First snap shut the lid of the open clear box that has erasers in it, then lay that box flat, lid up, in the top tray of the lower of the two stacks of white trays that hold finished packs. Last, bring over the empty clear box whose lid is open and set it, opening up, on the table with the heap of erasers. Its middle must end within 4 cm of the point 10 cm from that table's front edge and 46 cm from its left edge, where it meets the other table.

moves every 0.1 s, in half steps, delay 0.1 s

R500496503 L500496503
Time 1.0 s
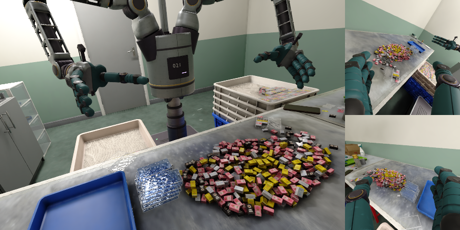C524 R451536393580517442441499419202t500381732i537616735m500616735r463616735e353425492 L632551469445522420420459544202t500620732i537383734m500383734r463383734e659433585

Lt500487506i500507503m500507503r500507503
Lt500440517i500522509m500522509r500522509
Lt500389511i500572516m500572516r500572516
Lt500352484i500587512m500587512r500587512
Lt500369463i500580503m500580503r500580503
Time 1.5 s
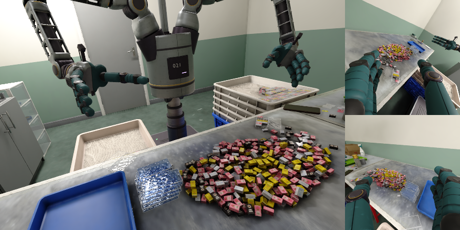C524 R451536393580517442441499419202t500381732i537616735m500616735r463616735e353425492 L632551469445522420420459544053t500524748i537443751m500443751r463443751e659433585

Li500542498m500542498r500542498
Lt500458473i500511499m500508500r500511499
Lt500475484i500500499m500513499r500500499
Lt500487490i500513486m500538484r500513486
Lt500513500i500509459m500543457r500509459
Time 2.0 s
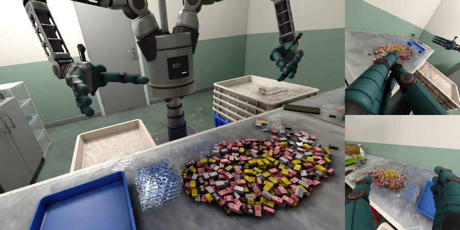C524 R451536393580517442441499419202t500381732i537616735m500616735r463616735e353425492 L632551469445522420420459544000t500470731i537487746m500452752r463487746e659433585

Lt500529501i500497434m500532430r500497434
Lt500533502i500490446m500525432r500490446
Lt500530508i500487472m500531442r500487472
L498498501t500512502i500491494m500513469r500491494
Lt500508502i500494495m500500492r500494495
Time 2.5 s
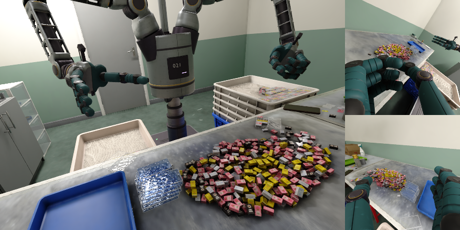C524 R451536393580517442441499419202t500381732i537616735m500616735r463616735e353425492 L632551469445522420420459544000t500497729i537486679m500481679r463486679e659433585

Lt500506502i500497494r500497494
Ri500504499r500504499 Lt500504503m500501498
Ri500517493r500517493
Ri500528487r500528487 Lm500502499
Ri500537478r500537478 Lt500499500
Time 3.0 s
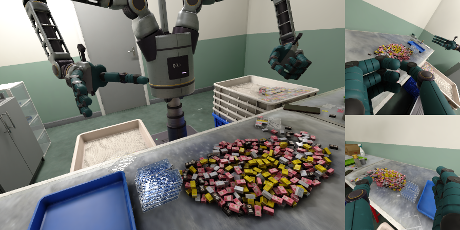C524 R451536393580517442441499419202t500381732i537632728m500616735r463632728e353425492 L632551469445522420420459544000t500502731i537482673m500480674r463482673e659433585

Ri500527482r500527482 Lt500499500
Ri500519485r500519485
Ri500510492r500510492 Lt500499501
Lt500499501m500501499
Rt500501500
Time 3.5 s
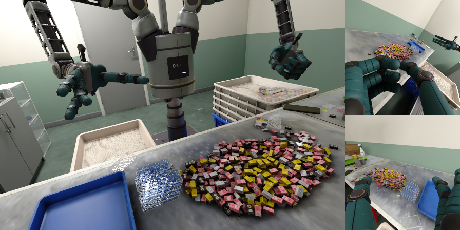C524 R451536393580517442441499419202t500380732i537664706m500616735r463664706e353425492 L632551469445522420420459544000t500501732i537482673m500481674r463482673e659433585

R513502507506506498500t500506500m500494500 L498504494508492501500
R534512516517516496500t500512500m500489500 L496514480521478504500
R556522527528524493500t500511500m500489500 L493522469532468505500
R566526534532530492500t500509499m500489499 L493526469538466505500
R569528537535532492500t500507499m500489499 L494526471538466505500
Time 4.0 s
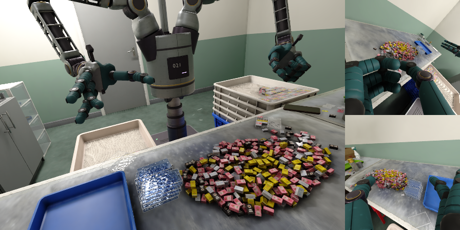C524 R458539395573522435432512427184t500392732i537664707m500605735r463664707e353426493 L632555464457533416416452525000t500500732i537482673m500482673r463482673e658428585

R570528536535530492500t500506500m500489500 L494524471537466504500
R572526534536528491500t500507500m500488500e552486437 L493524469537468504500
R572528534538528493500t500507500m500487500e571474419 L495524468537466504500
R569528531536528494500t500508500m500488500 L493526469536468507500
R562528529533526493500t500508500m500488500 L491522474533470506500
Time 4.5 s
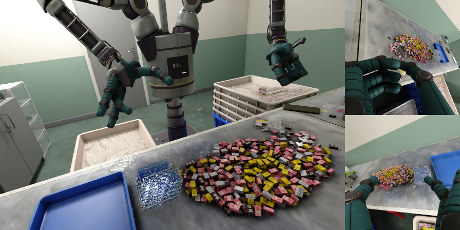C524 R477548404554540426417538459152t500404732i537664707m500584734r463664707e363425480 L632565455480559422419446480000t500500732i537482673m500482673r463482673e654417579

R556524527529524494500t500508499m500489500 L493518475531474503500
R539514520523518497500t500509499m500495500e553498454 L495512481523480500500
R524508511514510499500t500509500m500496500 L497506487514488499500
R513504507507504499500t500510500 L502502496509492498500e484486464
R512500508504502499500t500510500 L500498497507494499500
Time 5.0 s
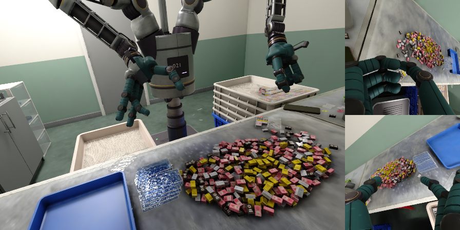C524 R486554408545551427414546479130t500416732i537664707m500574734r463664707e374426469 L631569451490571431425449458000t500500732i537482673m500482673r463482673e648409565

R512500508507504499500t500503500i500499501m500492500r500499501 L499500496506494501500
R511502507507504499500t500499500i500500499m500499500r500500499 L499502493506494501500
R512502506506504498500t500503500i500500499m500501500r500500499 L499502493506494501500
R511504507506504498500t500501500i500501499m500502500r500501499e526496481 L499502496507494499500
R514508511507504499500t500505500i500504496m500502500r500504496e561472464 L497502497507494499500
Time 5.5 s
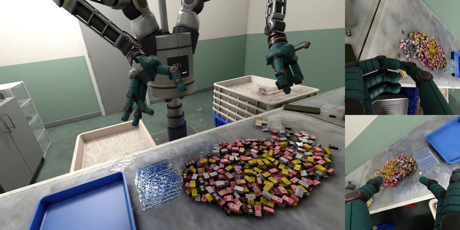C524 R489555409543554428414549485122t500421732i537659711m500571734r463659711e378425466 L631570449493575434427451452000t500500732i537482673m500482673r463482673e645407558

R514510514508504501500i500504496r500504496e599448450 L499502496508494501500
R513506510507506499500i500506495r500506495e622432447 L502504496508494501500
R510498502506508501500i500504496r500504496e633424454 L501500494506496501500
R509502505507506502500i500506494r500506494e638432460 L497500497506496501500
R510506510507504502500e640442466 L497500497506494501500
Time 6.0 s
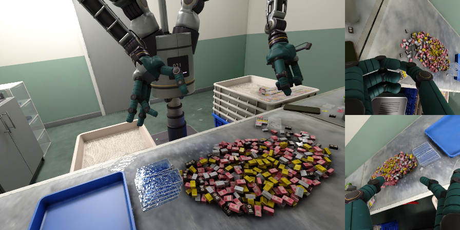C524 R492557411542557429415551491120t500424732i537659711m500572734r463659711e404411456 L631572448495578438430453446000t500500732i537482673m500482673r463482673e641404552

R509510511507506502500i500504496r500504496e641450470 L497500497
R505504503507506502500i500504496r500504496e643450482 L497500497504496499500
R503492497505506503500i500504496r500504496e644448494 L499500498504496499500
R503488495503506503500i500504496r500504496e645452498 L497498497506496501500
R507502505505508503500i500504496r500504496e654468499 L499500498506496501500
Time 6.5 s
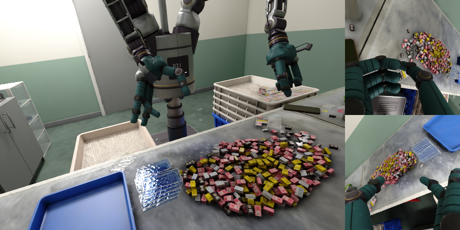C524 R494558412541560431415553496120t500424732i537656713m500572734r463656713e435400452 L631573447497580441433454442000t500500732i537482673m500482673r463482673e638402547

R510514512507508502500i500504496r500504496e663484501 L499500496506496501500
R509510511505506503500i500509492r500509492e669488512 L499502496504496499500
R506498501503506503500e669486525 L499500496504496499500
R504484492i500509492r500509492e668484539 L497498497506496501500
R506490495503508503500i500506494r500506494e662496544 L497498497506496501500
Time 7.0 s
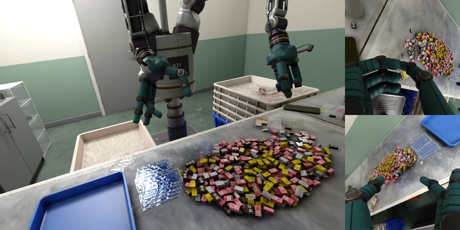C524 R496560413539562432416554501120t500424732i537660711m500572734r463660711e472396456 L631574446498583444435456438000t500500732i537482673m500482673r463482673e635401543

R507502505503508503500i500506495r500506495e655512542 L497500497506496501500
R506508508504508502500i500506494e649526544 L497502497504494499500
R504504505503508503500e643530552 L497500497504494499500
R506494498i500504496r500503497e639528560 L495498497504496499500
R510492497501506502500i500503497r500501499e643536572 L497500497507496499500
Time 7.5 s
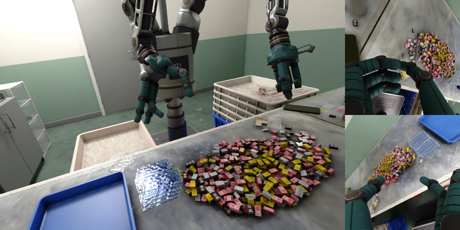C524 R498561414536565434416553507120t500424732i537661710m500572734r463664707e504400467 L631575445500585447438458434000t500500732i537482673m500482673r463482673e631400538

R517496502504510499500e664552594 L497504493508492501500
R522504505507514499500r500503497e656554603 L497508490511488501500
R525506508508514501500r500503497e607530583 L497508487514488501500
R523508507508514501500e558504559 L497506487516488500500
R520510509510514500500e535492543 L496504485514488499500
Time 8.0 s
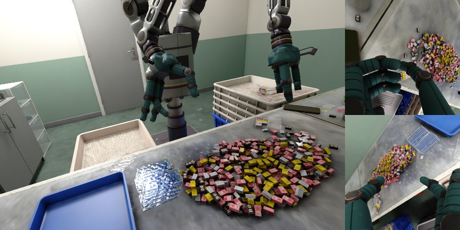C524 R503562415531570436418554518120t500424732i537660711m500572734r463662709e531406485 L631577442502589455445464425000t500500732i537482673m500482673r463482673e624399528

R533516515517518496500e519476539 L495512484518482500500
R549520522526524494500e506456539 L495522478527474501500
R564526525533530493500e505454545 L495530475534468503500
R568528527535532492500e508460542 L494534474538466502500
R570530528538530493500e500470528 L498538481540466501500e432564413
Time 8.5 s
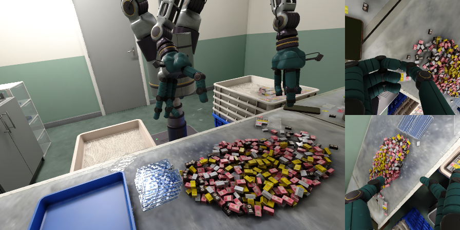C524 R516569420523582447428551547120t500424732i537659711m500573734r463662709e534397495 L631584438505597478464481409000t500500732i537482673m500482673r463482673e607403509

R567528528535530492500e485472507 L494540487538466502500e458582429
R561524525533526493500e469476484 L497542493538464502500e479598442
R552522522531524493500e450478458 L495544494535466502500e495612453
R542518517525520493500e436480441 L495546494534468501500e505624462
R534516513521516494500e430486433 L497544497530472502500e509630472
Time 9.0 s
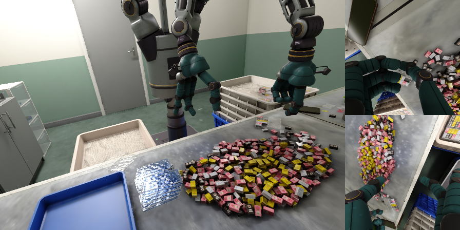C524 R531576427517592466446538575120t500424732i537659711m500573734r463662709e528391493 L630596436502599513494513401000t500500732i537482673m500482673r463482673e603426496

R524510511515510493500 L497530500523478502500e507606484
L500514503e504560492
R501496504503498497500
L498496504
hold
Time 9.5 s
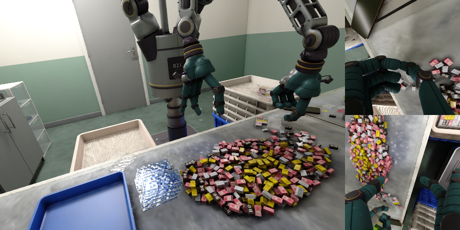C524 R534577428518594471450534580120t500424732i537659711m500573734r463662709e521389487 L630600437499597523503523403000t500500732i537482673m500482673r463482673e604439494

hold
hold
R497496503 L497494500
L496492501
hold
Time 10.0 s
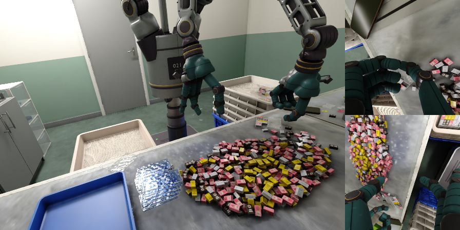C524 R534577428518594472450534580120t500424732i537659711m500573734r463662709e520389486 L630600436499597522503522403000t500500732i537482673m500482673r463482673e604438494

hold
R497498500
hold
hold
L498500501
L498506501
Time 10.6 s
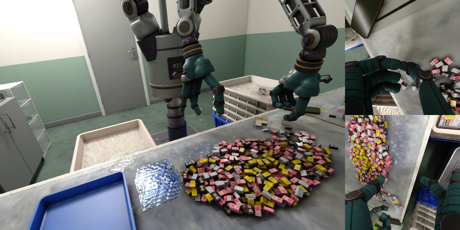C524 R534578428518594472450534580120t500424732i537659711m500573734r463662709e520389486 L629600436499597522503522403000t500500732i537482673m500482673r463482673e604438494

L497510503
L497510503e507528499
L498508501e510526502
L498506501e512524506
L497504500e509520505
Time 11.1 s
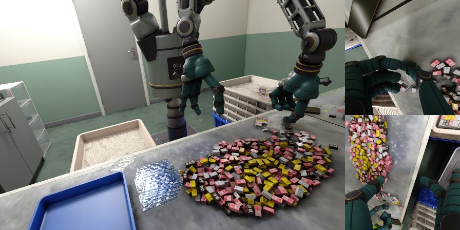C524 R534577428518594472450534580120t500424732i537659711m500573734r463662709e520389486 L629603437499597523503523403000t500500732i537482673m500482673r463482673e605441495

L498504501e507522502
L498506501e508524504
L498506501e509524505
L497496503e497512497
hold
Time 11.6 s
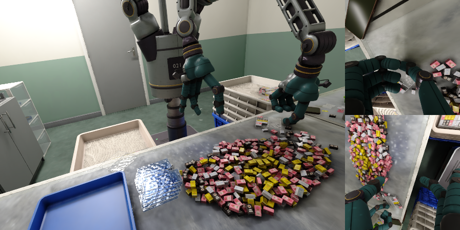C524 R534577428518594472450534580120t500424732i537659711m500573734r463662709e520389486 L629604436499597522503522403000t500499731i537482673m500482673r463482673e607443496

L497494503
hold
hold
L498496501
L497496503
L492496506500498500500
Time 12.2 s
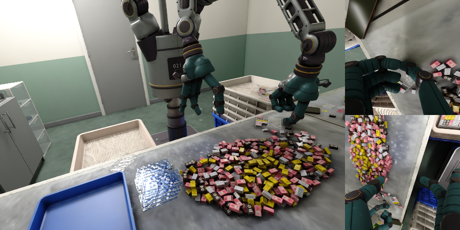C524 R534577428518594472450534580120t500424732i537659711m500573734r463662709e520389486 L629604436499597522503522403000t500500732i537482673m500482673r463482673e607443496

L486494509e503506500
L485494510e508506504
L486494509e511506507
L488496507e511514504
L490496503e509514505
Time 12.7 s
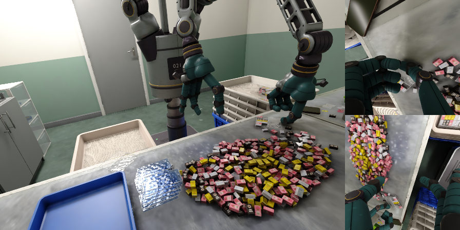C524 R534577428518594472450534580120t500424732i537659711m500573734r463662709e520389486 L627604438499597522504522403000t500500732i537482673m500482673r463482673e609441497

L491492505e508512504
L494488505e509508505
L493482503500500500500e512504508
L496474501e512500508
L494466502e516494513
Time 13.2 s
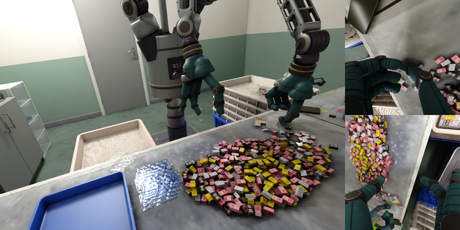C524 R534577428518594472450534580120t500424732i537659711m500573734r463662709e520389486 L626602439499597522504522403000t500500732i537482673m500482673r463482673e612439499

L491460508e510486510
L480454511e503474507
L473452514e498464507
L464456519e495464504
L456464523e491466502
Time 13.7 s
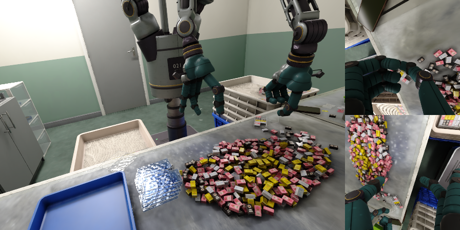C524 R534577428518594472450534580120t500424732i537659711m500573734r463662709e520389486 L622592441500598522504522402000t500500732i537482673m500482673r463482673e613428503

L449478526e489474499
L443492528503500500500e486484496
L443506525
L447518520
L453528512
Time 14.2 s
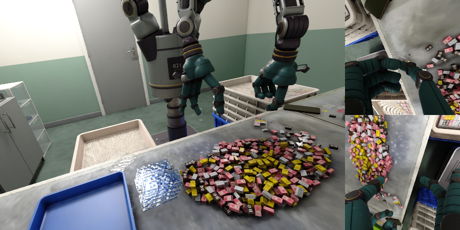C524 R534577428518594472450534580120t500424732i537659711m500573734r463662709e520389486 L609590447500598522504522403000t500500732i537482673m500482673r463482673e609422502

L461536509
L475526505
hold
hold
hold
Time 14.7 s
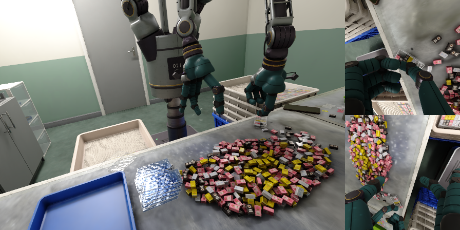C524 R534578428518594472450534580120t500424732i537659711m500573734r463662709e520389486 L603596448500597523504523403000t500500732i537482673m500482673r463482673e608426500

hold
hold
L495506497
L493516495
L493520495
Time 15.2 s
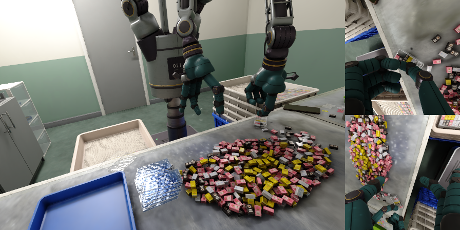C524 R534577428518594472450534580120t500424732i537659711m500573734r463662709e520389486 L602598447499597523504523403000t500500732i537482673m500482673r463482673e607428499

L499516498
L500512500
L497512503
L498514504
L498514504t500503502
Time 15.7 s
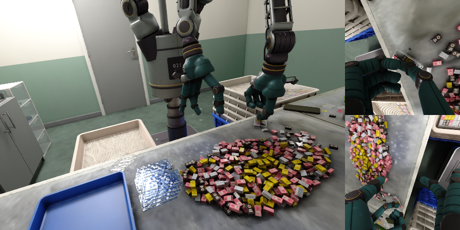C524 R534577428518594472450534580120t500424732i537659711m500573734r463662709e520389486 L602601446499597523504523403000t500497730i537482673m500482673r463482673e607431498

L499512506
Lt500506504
Lt500507505
Lt500508505
Lt500509506
L498494507499504498500t500510506
L498472507495512497500t500511506
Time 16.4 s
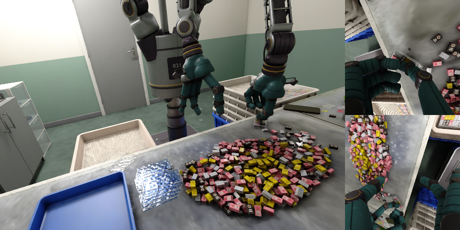C524 R534578428518594472450534580120t500424732i537659711m500573734r463662709e520389486 L602601446500597523503523403000t500496730i537482673m500482673r463482673e607431498

R512498506 L502446509492524494500t500511506e486438509
R536502512 L510422512491532492500t500506502e484416515
R568506520503506500500e534518519 L530420524490538490500t500497498
R591510526509520498500e527518511 L561436543491540489500t500495497
R605512528514532499500e506520488 L584458558492540491500t500495497
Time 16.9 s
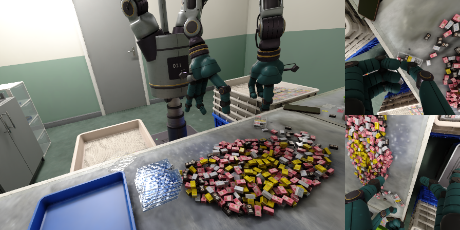C524 R546579431517595474455531583120t500424732i537659711m500573734r463662709e525391489 L609587451512599512477515404000t500503734i537482673m500482673r463482673e605409504

R605514525519542498500e481524461 L595466562492540491500
R601512523520546496500e466532442 L596470564491540489500t500498499
R593510522520548496500 L593468564490540488500
R586506520520548496500e467548434 L590466563490540488500
R585508521520548499500e471560433 L589468562491538489500
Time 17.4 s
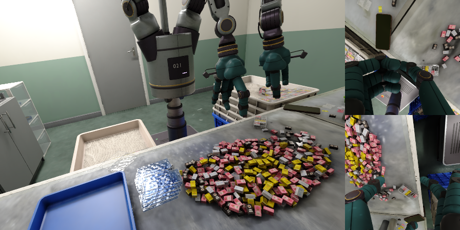C524 R571583437509598485493516598120t500424732i537659711m500573734r463662709e521398479 L633579466523597496445509417000t500500732i537482673m500482673r463482673e608394517

R580510520517546499500e479566440 L582472557494534489500
R579510518516542500500e491570454 L572476550494530489500e517480533
R575510519514538499500e502572465 L564478544495526491500e543490553
R575518519513538500500e513582474 L561480543494524492500e565498573
R573530520511538501500e521592478 L560480542494524492500
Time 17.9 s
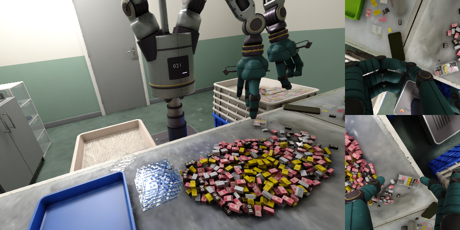C524 R591586442502600496531503595120t500424732i537659711m500573734r463662709e521415470 L652574478527595483425510434000t500500732i537482673m500482673r463482673e616387530

R557544516510528502500e520596481 L552482538492524494500
R539552510506518501500e521584491 L544482532493520495500
R521550506 L526488520496512495500
R512540506499502496500
R505522503
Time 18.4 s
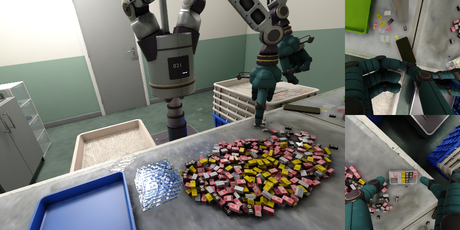C524 R601598445499600502546499589120t500424732i537659711m500573734r463662709e526433468 L662571484528593476417511446000t500500732i537482673m500482673r463482673e627387545

L496496501500500500500
R498498501
L498496501
hold
hold
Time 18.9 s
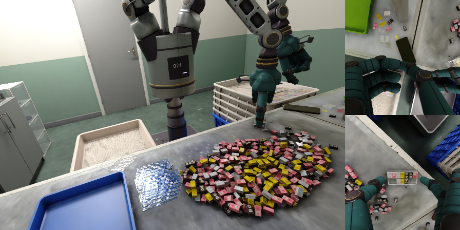C524 R602599445500600501545499589120t500424732i537659711m500573734r463662709e526433469 L662571484528593476417511446000t500500732i537482673m500482673r463482673e627387546

hold
R497496503 L496496501
hold
hold
R497496500 L497498503
hold
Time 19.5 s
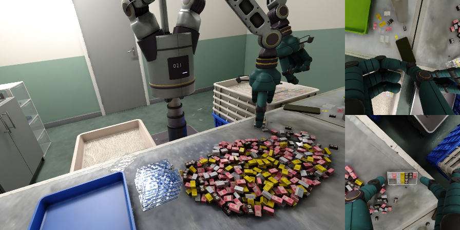C524 R602599445500600501545499589120t500424732i537659711m500573734r463662709e526433469 L661571483528593476417511446000t500500732i537482673m500482673r463482673e627387545

hold
R497498503
R495502504
R495506504
R495508504
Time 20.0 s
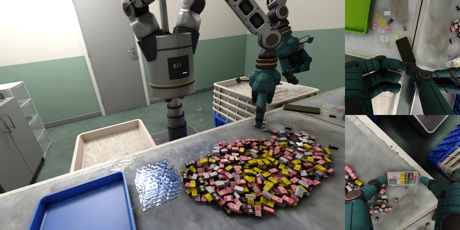C524 R601600445500600501545499589120t500424732i537659711m500573734r463662709e526434468 L661571484528593476417511446000t500500732i537482673m500482673r463482673e627387546

R495508504
R497508503
R497506503
R498506501
R498506501
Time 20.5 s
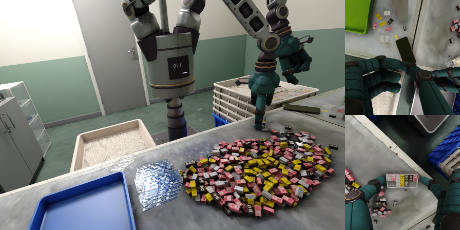C524 R601603445500600501545499589120t500424732i537659711m500573734r463662709e527436469 L661571484528593476417511446000t500500732i537482673m500482673r463482673e627387546

R498506501
R497496503
hold
hold
hold
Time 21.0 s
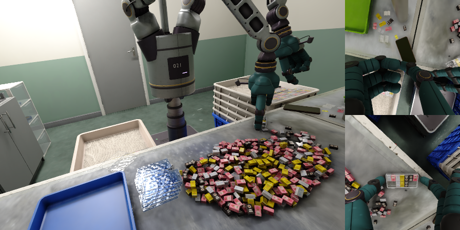C524 R601603445500600501545499589120t500424732i537659711m500573734r463662709e527436469 L661571484528593476417511446000t500500732i537482673m500482673r463482673e627387546

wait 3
R497498500t500503500m500497500r500502498
Rt500508500m500495500
Rt500505500m500495500
Rt500505500m500495500
Rt500505500m500495500
Rm500495500r500504496
Rt500505500
Rt500502500i500503497m500496500r500503497
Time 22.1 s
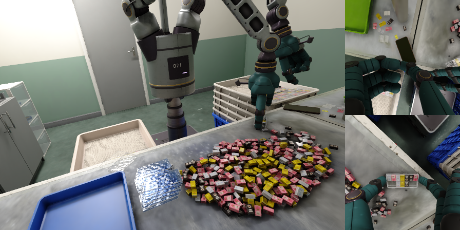C524 R601603445500600501545499589108t500431732i537659711m500566734r463660711e527436469 L661571484528593476417511446000t500500732i537482673m500482673r463482673e627387546

Rt500504500i500498501m500493500r500498502
Ri500494505r500494505
Rt500505500i500493505m500492500r500492507
Ri500496503r500492506
Rt500506500i500498501r500494504
Ri500501499r500495503
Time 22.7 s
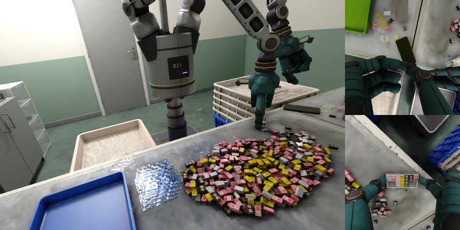C524 R601603445500600501545499589106t500431732i537646722m500565734r463650719e527436469 L661571484528593476417511446000t500500732i537482673m500482673r463482673e627387546

Rr500494504
R498496501t500505500i500504497r500493505
R498492501r500493504
R498484501
R494472499
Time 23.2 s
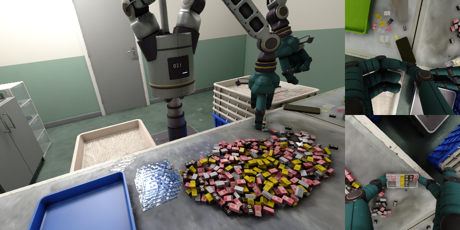C524 R601603445500600501545499589106t500431732i537641725m500565735r463639726e527435469 L661571484528593476417511446000t500500732i537482673m500482673r463482673e627387546

R489460499r500496502
R476450496502498499500
R458444490502494499500r500495502
R432450480501488502500
R406472473501480502500r500497501
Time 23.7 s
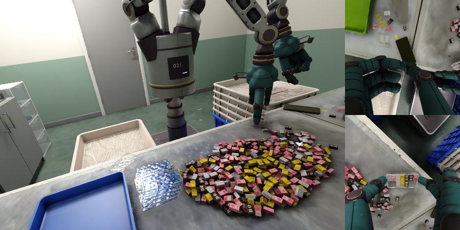C524 R597594444501600501544499590106t500431732i537641725m500565735r463634728e522426467 L661571484528593476417511446000t500500732i537482673m500482673r463482673e627387545

R388492470501474502500
R381500468503470500500
R384496468503468500500e423488459
R384496468501464502500
R388496470501462502500
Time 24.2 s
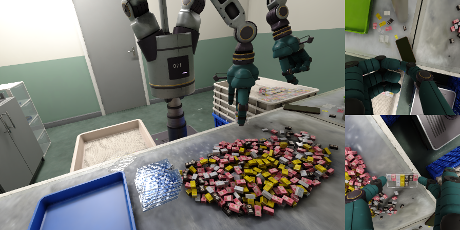C524 R568591436501600501519499598106t500431732i537641725m500565735r463631729e500416456 L661571484528593476417511446000t500500732i537482673m500482673r463482673e627387546

R388498470501462502500
R392498469501462502500
R395498472501462502500
R400496473501462502500
R403496473501462502500
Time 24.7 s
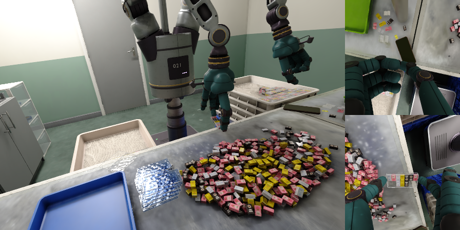C524 R541591428500600501483499599106t500431732i537641725m500565735r463631729e478413449 L661571484528593476417511446000t500500732i537482673m500482673r463482673e627387546

R405498475501462502500
R406498473500464500500
R409498476502464499500
R410498481502462499500e427506490
R412500484500462500500e430506493
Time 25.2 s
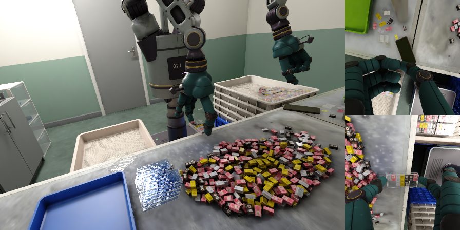C524 R518591422500600501451499587106t500431732i537641725m500565735r463631729e458413446 L661571484528593476417511446000t500500732i537482673m500482673r463482673e627387546

R413502488500462500500e434508495
R414502493500464500500
R415502497502464499500
R417504503500462500500
R417504506500462500500
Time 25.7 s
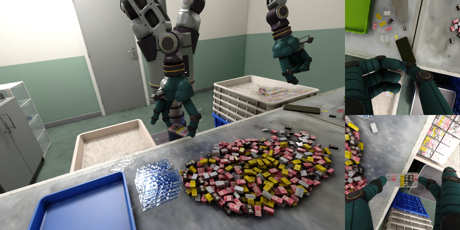C524 R496592419500600501424499565106t500431732i537641725m500565735r463631729e441412446 L661571484528593476417511446000t500500732i537482673m500482673r463482673e627387546

R419506512501462502500
R417508516501464502500
R417510521501464502500
R416510527500464500500
R417512534502462499500
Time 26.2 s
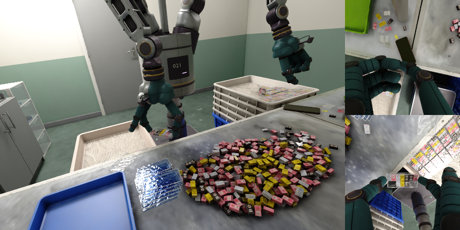C524 R476595422499600501406499535106t500431732i537641725m500565735r463631729e426411449 L661571483528593476417511446000t500500732i537482673m500482673r463482673e627387546

R416514540502462499500
R414516547501464502500
R413518555501464502500
R411520562501462502500
R408522567501464502500
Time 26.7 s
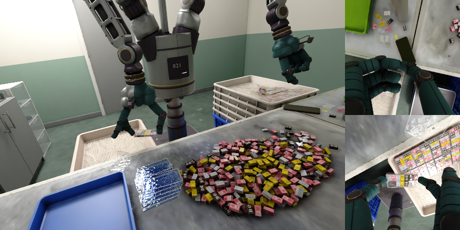C524 R454600433499600500400499501106t500431732i537641725m500565735r463631729e415411452 L661571484528593476417511446000t500500732i537482673m500482673r463482673e627387545

R409522572501466502500
R410522573502468499500
R408526574503470500500
R408534574501472502500e412538525
R416544571501478502500e405552529
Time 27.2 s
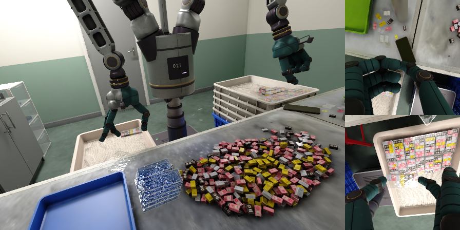C524 R431607450499600501404500471106t500431732i537641725m500565735r463631729e398415457 L661571484528593476417511446000t500500732i537482673m500482673r463482673e627387545

R422552572500488500500e403562533
R428562566500496500500e414572531
R432572563e416580533
R440578559e423590535
R447578556e429588537
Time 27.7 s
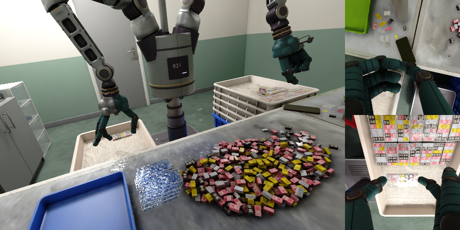C524 R413623467499600501407499462106t500431732i537641725m500565735r463631729e375433466 L661571484528593476417511446000t500500732i537482673m500482673r463482673e627387545

R455578547e442588534
R468576536e457582527
R479570522e475578517 Le498504494
R490566513e489572509 Le498502494
R497554505e498560501
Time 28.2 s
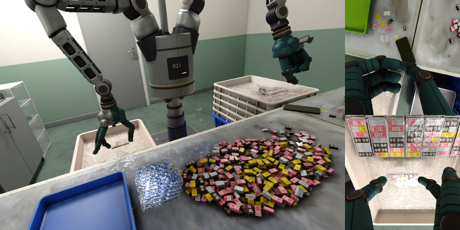C524 R404641476499600501407500463106t500431732i537641725m500565735r463631729e366451472 L661571484528593476417511446000t500500732i537482673m500482673r463482673e627387545

R501544504e501552502
R501528502e501536502
Re502514499
R501502502
hold
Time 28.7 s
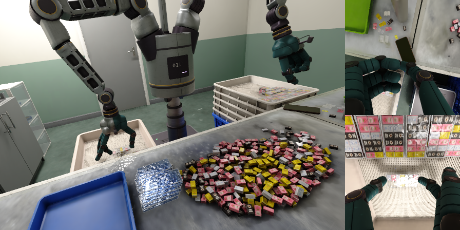C524 R403652476499600501407499463106t500431732i537641725m500565735r463631729e366461473 L661571483528593476417511446000t500500732i537482673m500482673r463482673e627387545

R501496502499498498500
hold
R498496501
hold
R498500501
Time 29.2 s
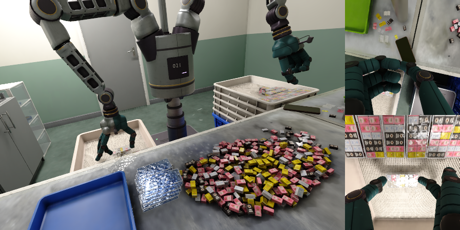C524 R403652476499600501407499462106t500431732i537641725m500565735r463631729e365461473 L661571483528593476417511446000t500500732i537482673m500482673r463482673e627387545

R501506502497500500500
R501510502
R500508503
R503506500
R501506502
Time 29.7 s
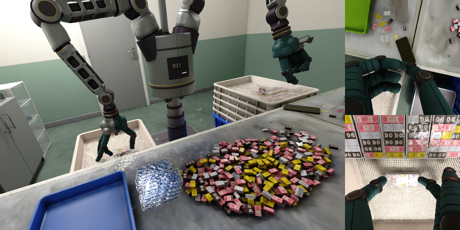C524 R403654476499600500407499462106t500431732i537641725m500565735r463631729e364464474 L661571484528593476417511446000t500500732i537482673m500482673r463482673e627387545

R501506502
R500506503
R501506502
R500506500
R500506500
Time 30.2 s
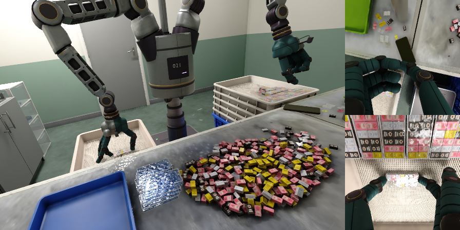C524 R403656476499600500407499462106t500431732i537641725m500565735r463631729e365466474 L661571483528593476417511446000t500500732i537482673m500482673r463482673e627387545

R500506503
R501496502
hold
hold
hold
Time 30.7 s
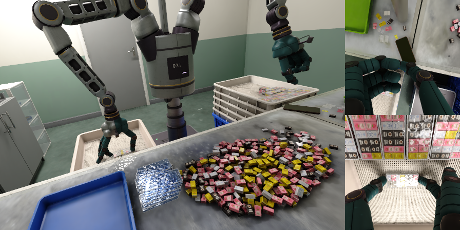C524 R403657476499600499407499462106t500431732i537641725m500565735r463631729e365467474 L661571483528593476417511446000t500500732i537482673m500482673r463482673e627387545

hold
hold
Ri500506496
R500498503t500502500i500502499m500497500
R500498503500498500500t500499500i500499500m500501500
Ri500498501
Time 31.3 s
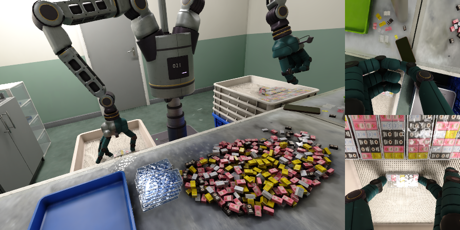C524 R403657476499600499408499462107t500431732i537642724m500566735r463631729e365467474 L661571483528593476417511446000t500500732i537482673m500482673r463482673e627387545

Rt500498500m500502500
Rt500497500i500496503m500502500
Rt500496500i500496503m500504500
Rt500494500i500511492m500508500r500516491
Ri500518487m500509500r500521487
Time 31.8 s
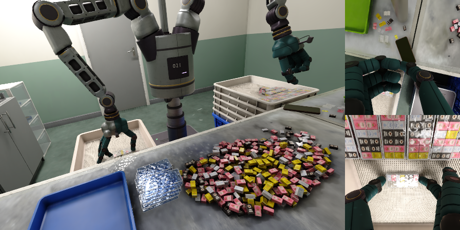C524 R403657476499600499408499461115t500427732i537640726m500570735r463635727e365467474 L661571483528593476417511446000t500500732i537482673m500482673r463482673e627387545

Ri500514489m500508500r500521486
Ri500508494m500502500r500517487
Ri500510492m500499500r500512491
Ri500510491m500497500r500508494
R500482500i500508493r500504497
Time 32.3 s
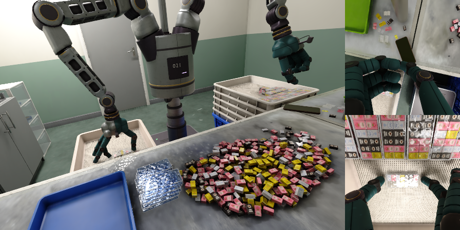C524 R403657476499600499408499461124t500424732i537659711m500575735r463662708e365467474 L661571483528593476417511446000t500500732i537482673m500482673r463482673e627387545

R502462499
R502438493i500502498r500501499
R504420492500502500500
R509402482496514501500
R516388472487532500500e465418539
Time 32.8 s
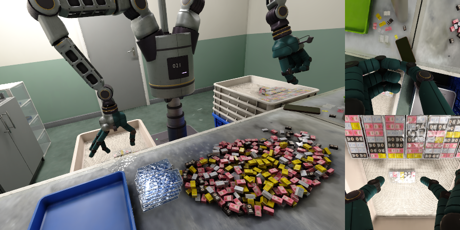C524 R404642474499600498407498464122t500424732i537664707m500574735r463664707e364452474 L661571483528593476417511446000t500500732i537482673m500482673r463482673e627387545

R520388458480548501500e446440564
R524398447476554499500e444464571
R527414442476558496500e451480563 L500498503
R525420439477558493500e457488558
R525424441477560491500e460496556
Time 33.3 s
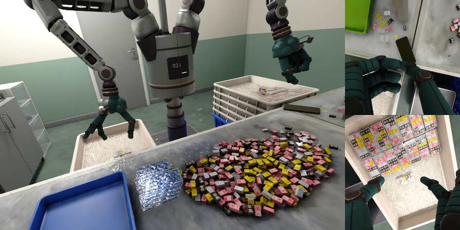C524 R410617461494598482401496511122t500424732i537664707m500574735r463664707e353441488 L661571484528593476417511446000t500500732i537482673m500482673r463482673e627387545

R523426443477558488500e466500551 L500498503
R524428444480558485500e471500544
R521428444483560485500e475502539
R521434444486560483500
R523436443488560482500
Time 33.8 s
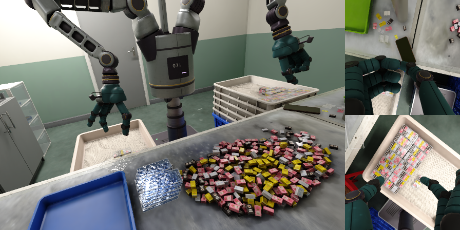C524 R416600447492596472420511560122t500424732i537664707m500574735r463664707e347440497 L661571484528593476417511446000t500500732i537482673m500482673r463482673e627387545

R523442440490558482500
R524448437495560481500e500512500
R525456433498558481500e506514488
R527462429502558480500e512516477
R531468424505558481500e518520468
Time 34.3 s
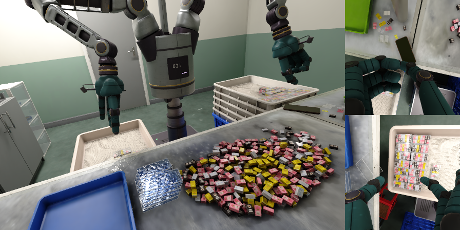C524 R422588430493596474464522591122t500424732i537664707m500574735r463664707e348440496 L661571483528593476417511446000t500500732i537482673m500482673r463482673e627387545

R531476421509558482500e522532461
R532482412511558486500e531538449
R534488408513556487500e540544439
R537492400514554489500e553546426
R539496399516552492500e563548423 Le504502492
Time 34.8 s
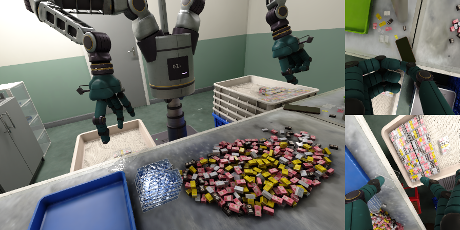C524 R429585411497599488512513598122t500423732i537664707m500574735r463664707e354446486 L661571484528593476417511446000t500500732i537482673m500482673r463482673e626387545

R537508403515548493500e571552422
R532530419515540496500e570564430
R522538441506526498500
R515548465500512500500 L498496504
R506550482
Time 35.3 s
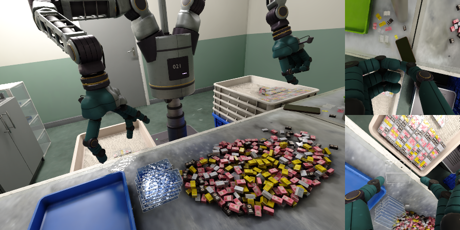C524 R438592390502600504547496588122t500423732i537664707m500574735r463664707e372462467 L661571483528593476417511446000t500500732i537482673m500482673r463482673e626387545

R506542488
R499528493
hold
R498498501 L500498503
hold
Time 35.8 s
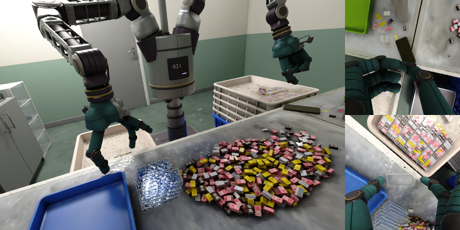C524 R439599388501600502546498589122t500423732i537664707m500574735r463664707e374466466 L661571483528593476417511446000t500500732i537482673m500482673r463482673e626387545

hold
hold
hold
R503496503
R504496505
hold
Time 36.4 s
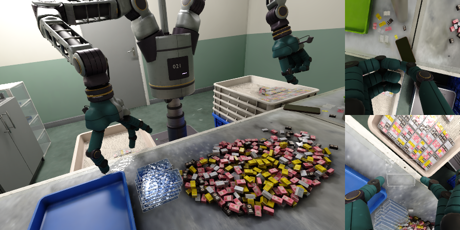C524 R439599388501600501546498589122t500423732i537664707m500574735r463664707e374466466 L661571483528593476417511446000t500500732i537482673m500482673r463482673e626387545

hold
hold
R498498501
R497502500
R496506498500502500500
R496506498
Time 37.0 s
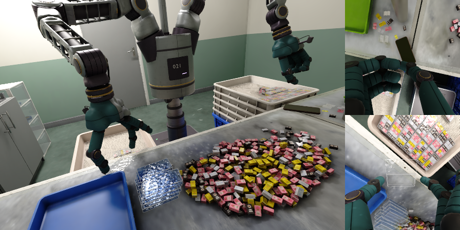C524 R438600388501600501547498588122t500423732i537664707m500574735r463664707e374466466 L661571483528593476417511446000t500500732i537482673m500482673r463482673e626387545

R496506498
R496506498
R499506498
R500506500
R501506502
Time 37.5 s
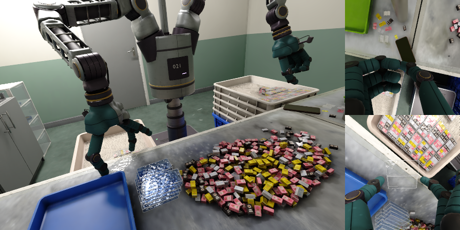C524 R438602387501600502547498588122t500423732i537664707m500574735r463664707e375468465 L661571483528593476417511446000t500500732i537482673m500482673r463482673e626387545

R500506503
R500506503
R500506503
R500496503
hold
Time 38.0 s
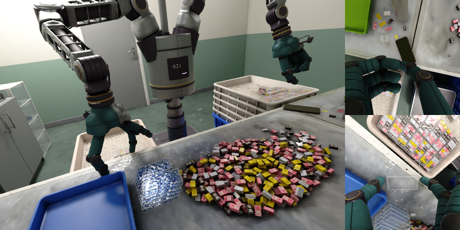C524 R438603387500600500547500588122t500424732i537664707m500574735r463664707e375468465 L661571484528593476417511446000t500500732i537482673m500482673r463482673e626387545

hold
hold
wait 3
Rt500502500m500497500
R501498502t500507500m500492500
Rt500511500m500489500
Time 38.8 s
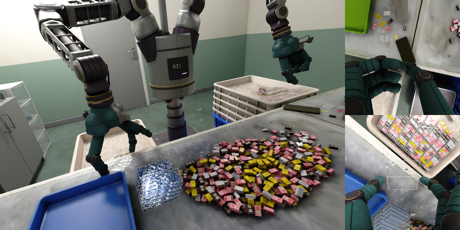C524 R438603387501600501547499588121t500424732i537664707m500572735r463664707e375468465 L661571483528593476417511446000t500500732i537482673m500482673r463482673e626387545

Rm500495500
Rt500504500m500496500
Rt500499500
Rt500502500i500494505m500492500r500494505
Rt500503500i500490508r500490508
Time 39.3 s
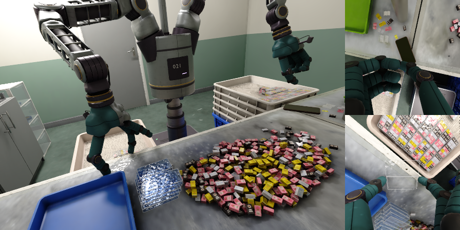C524 R438603387500600501547499588107t500430732i537663707m500565735r463663708e375468465 L661571484528593476417511446000t500500732i537482673m500482673r463482673e626387545

Rt500505500i500490508m500492499r500490508
Ri500490508r500490508
Ri500490507r500490507
Ri500489507r500489507
Ri500489507r500489507
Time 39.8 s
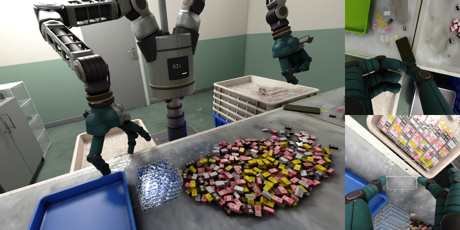C524 R438603387500600501547499588105t500430732i537646720m500563734r463646720e375468465 L661571483528593476417511446000t500500732i537482673m500482673r463482673e626387545

Ri500490506r500489507
Ri500491505r500490506
R498494501i500492505r500492504
R498490501
R498484501
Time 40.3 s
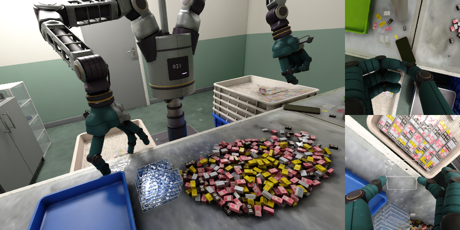C524 R438603387500600501547499588105t500430732i537633728m500563734r463632728e375468465 L661571483528593476417511446000t500500732i537482673m500482673r463482673e626387545

R503474503
R509460505
R525452508
R547454516500502500500
R573466526501504502500e528490477
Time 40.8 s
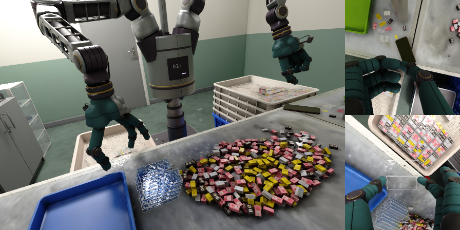C524 R442594389501600501547499588105t500430732i537632729m500563734r463631729e374462465 L661571484528593476417511446000t500500732i537482673m500482673r463482673e626387545

R595482534501506502500e540504470
R610494537501506502500e552512463
R614496539502508499500e558516460
R614496539502510499500e558516463
R612496540502512499500e561516464
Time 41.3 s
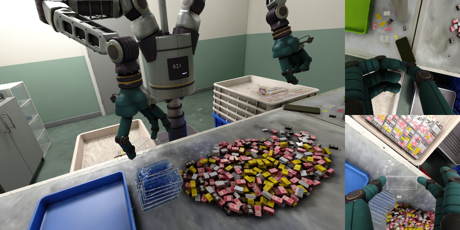C524 R468593397500600501554499584105t500430732i537632729m500563734r463631728e385463457 L661571483528593476417511446000t500500732i537482673m500482673r463482673e626387545

R612496540502512499500e568522463
R611496538502512499500e569520464
R613494537502512499500e575520465
R612496540502512499500e576520467
R613494537500512497500e580520468
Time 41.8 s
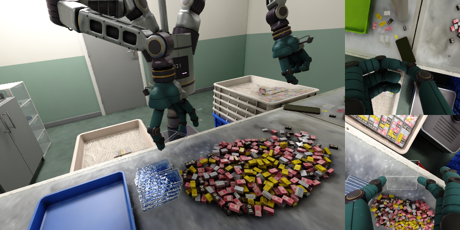C524 R497593406500600501563499577105t500430732i537632729m500563734r463631728e402466449 L661571483528593476417511446000t500500732i537482673m500482673r463482673e627387545

R611496538500512497500e583526472
R611496538499512498500e585526475
R611498538500510500500e588526478
R610496540502510499500e592522480
R608496538500508497500e590522484
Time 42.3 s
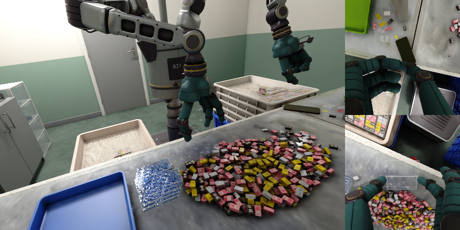C524 R526593415500600502571499570105t500430732i537632729m500563734r463631728e424471442 L661571484528593476417511446000t500500732i537482673m500482673r463482673e626387545

R603496535499508498500e588518488
R595496534e583518492
R582504528500502497500
R566518524
R544532516
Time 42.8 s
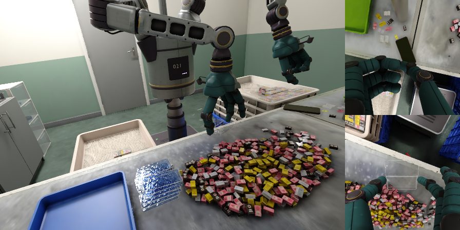C524 R547594422500600502575499567105t500430732i537632729m500563734r463631728e441474440 L661571484528593476417511446000t500500732i537482673m500482673r463482673e626387545

R524538511497500497500
R509536505
R503528503
R500516500
R498506501
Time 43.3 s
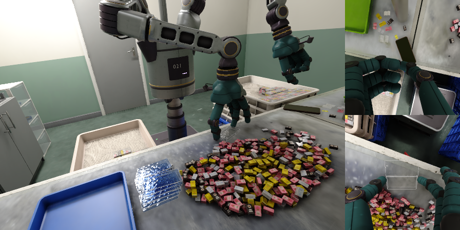C524 R553602424500600501575499567105t500430732i537632729m500563734r463632728e449479441 L661571484528593476417511446000t500500732i537482673m500482673r463482673e626387546

hold
hold
hold
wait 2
R496496498
hold
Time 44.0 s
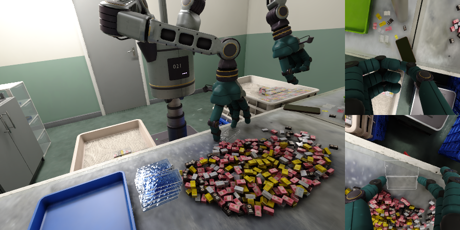C524 R553603424501600501575499567105t500430732i537632729m500563734r463632728e448480441 L661571484528593476417511446000t500500732i537482673m500482673r463482673e626387545

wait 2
Rt500504500m500495500
Rt500501500m500498500
Rt500499500m500501500
Rt500498500m500501500
Rt500498500m500502500
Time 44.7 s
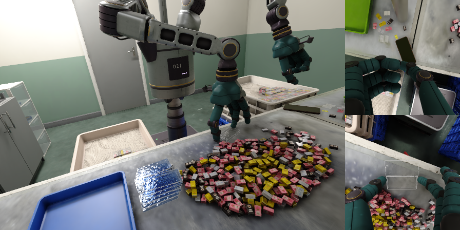C524 R553603424501600501575499567107t500429732i537632729m500565735r463632728e448480441 L661571484528593476417511446000t500500732i537482673m500482673r463482673e626387545

Rt500497500m500502500
Rt500494500i500506497m500507500r500506497
Ri500519489m500508500r500518490
Rt500497500i500521486r500521487
Ri500518487r500520486
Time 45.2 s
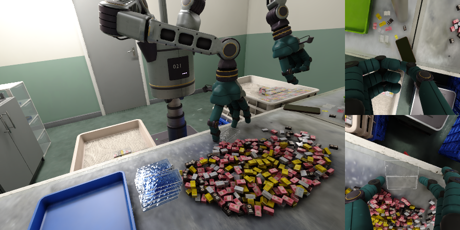C524 R553603424501600501575499567118t500424732i537639725m500571735r463639725e448480441 L661571484528593476417511446000t500500732i537482673m500482673r463482673e626387545

R497494503i500514489r500515488
R497480503i500511491r500511491e500500500
R498460501e496490498
R497438500i500503497r500504497e493474495
R493426501497496500500e489462493
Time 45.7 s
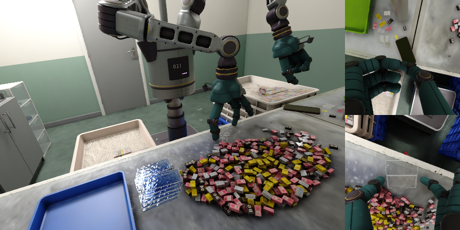C524 R553598424501600501575499567121t500424732i537663708m500573735r463663708e446477441 L661571484528593476417511446000t500500732i537482673m500482673r463482673e626387545

R477422503493486498500i500501499e467452494
R461426509489476496500e443452497
R445438511485470494500
R439452514485468494500
R436462513483466495500
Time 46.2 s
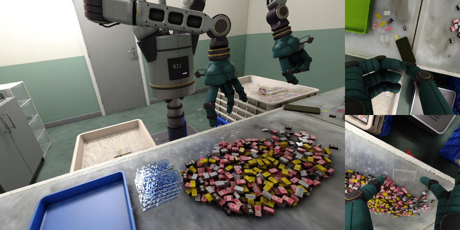C524 R545581425506599491562504578121t500424732i537664707m500573735r463665706e431464440 L661571484528593476417511446000t500500732i537482673m500482673r463482673e626387545

R435466512485468497500
R436464513483468498500
R435464512483470498500e426464519
R433464513483472498500e424464523
R432464511484474500500e431464526
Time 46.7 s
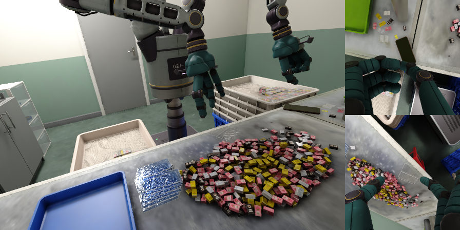C524 R530573427513597477538516591121t500424732i537664707m500573735r463664706e411453445 L661571484527593476417511446000t500500732i537482673m500482673r463482673e626387545

R439466511488478502500
R449472510491486502500
R469482507496494501500
hold
hold
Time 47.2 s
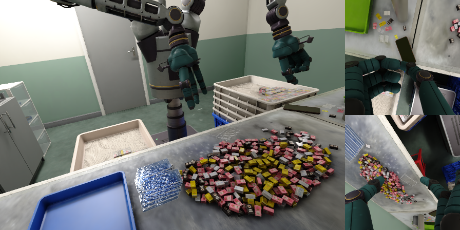C524 R518566430517594470525525594121t500424732i537664707m500573735r463664706e400446450 L661571484528593476417511446000t500500732i537482673m500482673r463482673e626387545

hold
R498498501501500502500
R498496501
hold
hold
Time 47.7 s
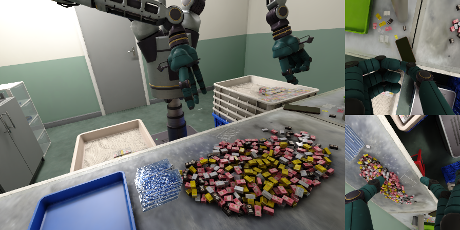C524 R518566429516594471525525594121t500424732i537664707m500573735r463664706e400446449 L661571484528593476417511446000t500500732i537482673m500482673r463482673e626387545

hold
hold
hold
R501498502
hold
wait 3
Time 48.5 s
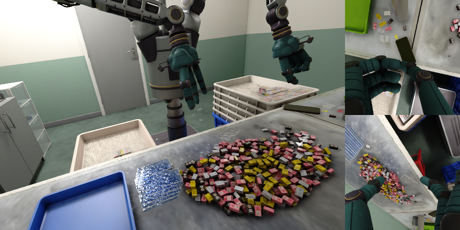C524 R519567429516594471525524594121t500424732i537664707m500573735r463664706e401446449 L661571484528593476417511446000t500500732i537482673m500482673r463482673e626387545

hold
hold
hold
hold
hold
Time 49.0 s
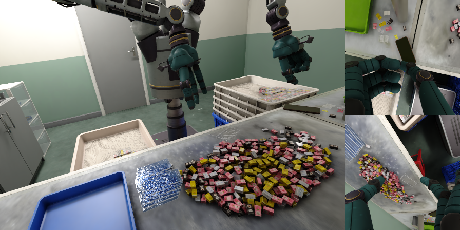C524 R519567429516594471525524594121t500424732i537664707m500573735r463664706e401446449 L661571484528593476417511446000t500500732i537482673m500482673r463482673e626387545

hold
hold
hold
hold
hold
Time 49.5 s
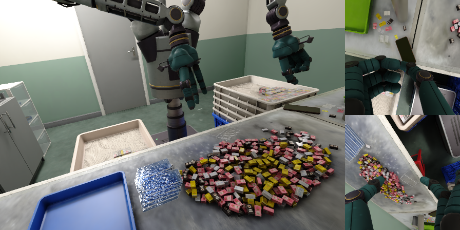C524 R519567429516594471525524594121t500424732i537664707m500573735r463664706e401446449 L661571484528593476417511446000t500500732i537482673m500482673r463482673e626387545

done
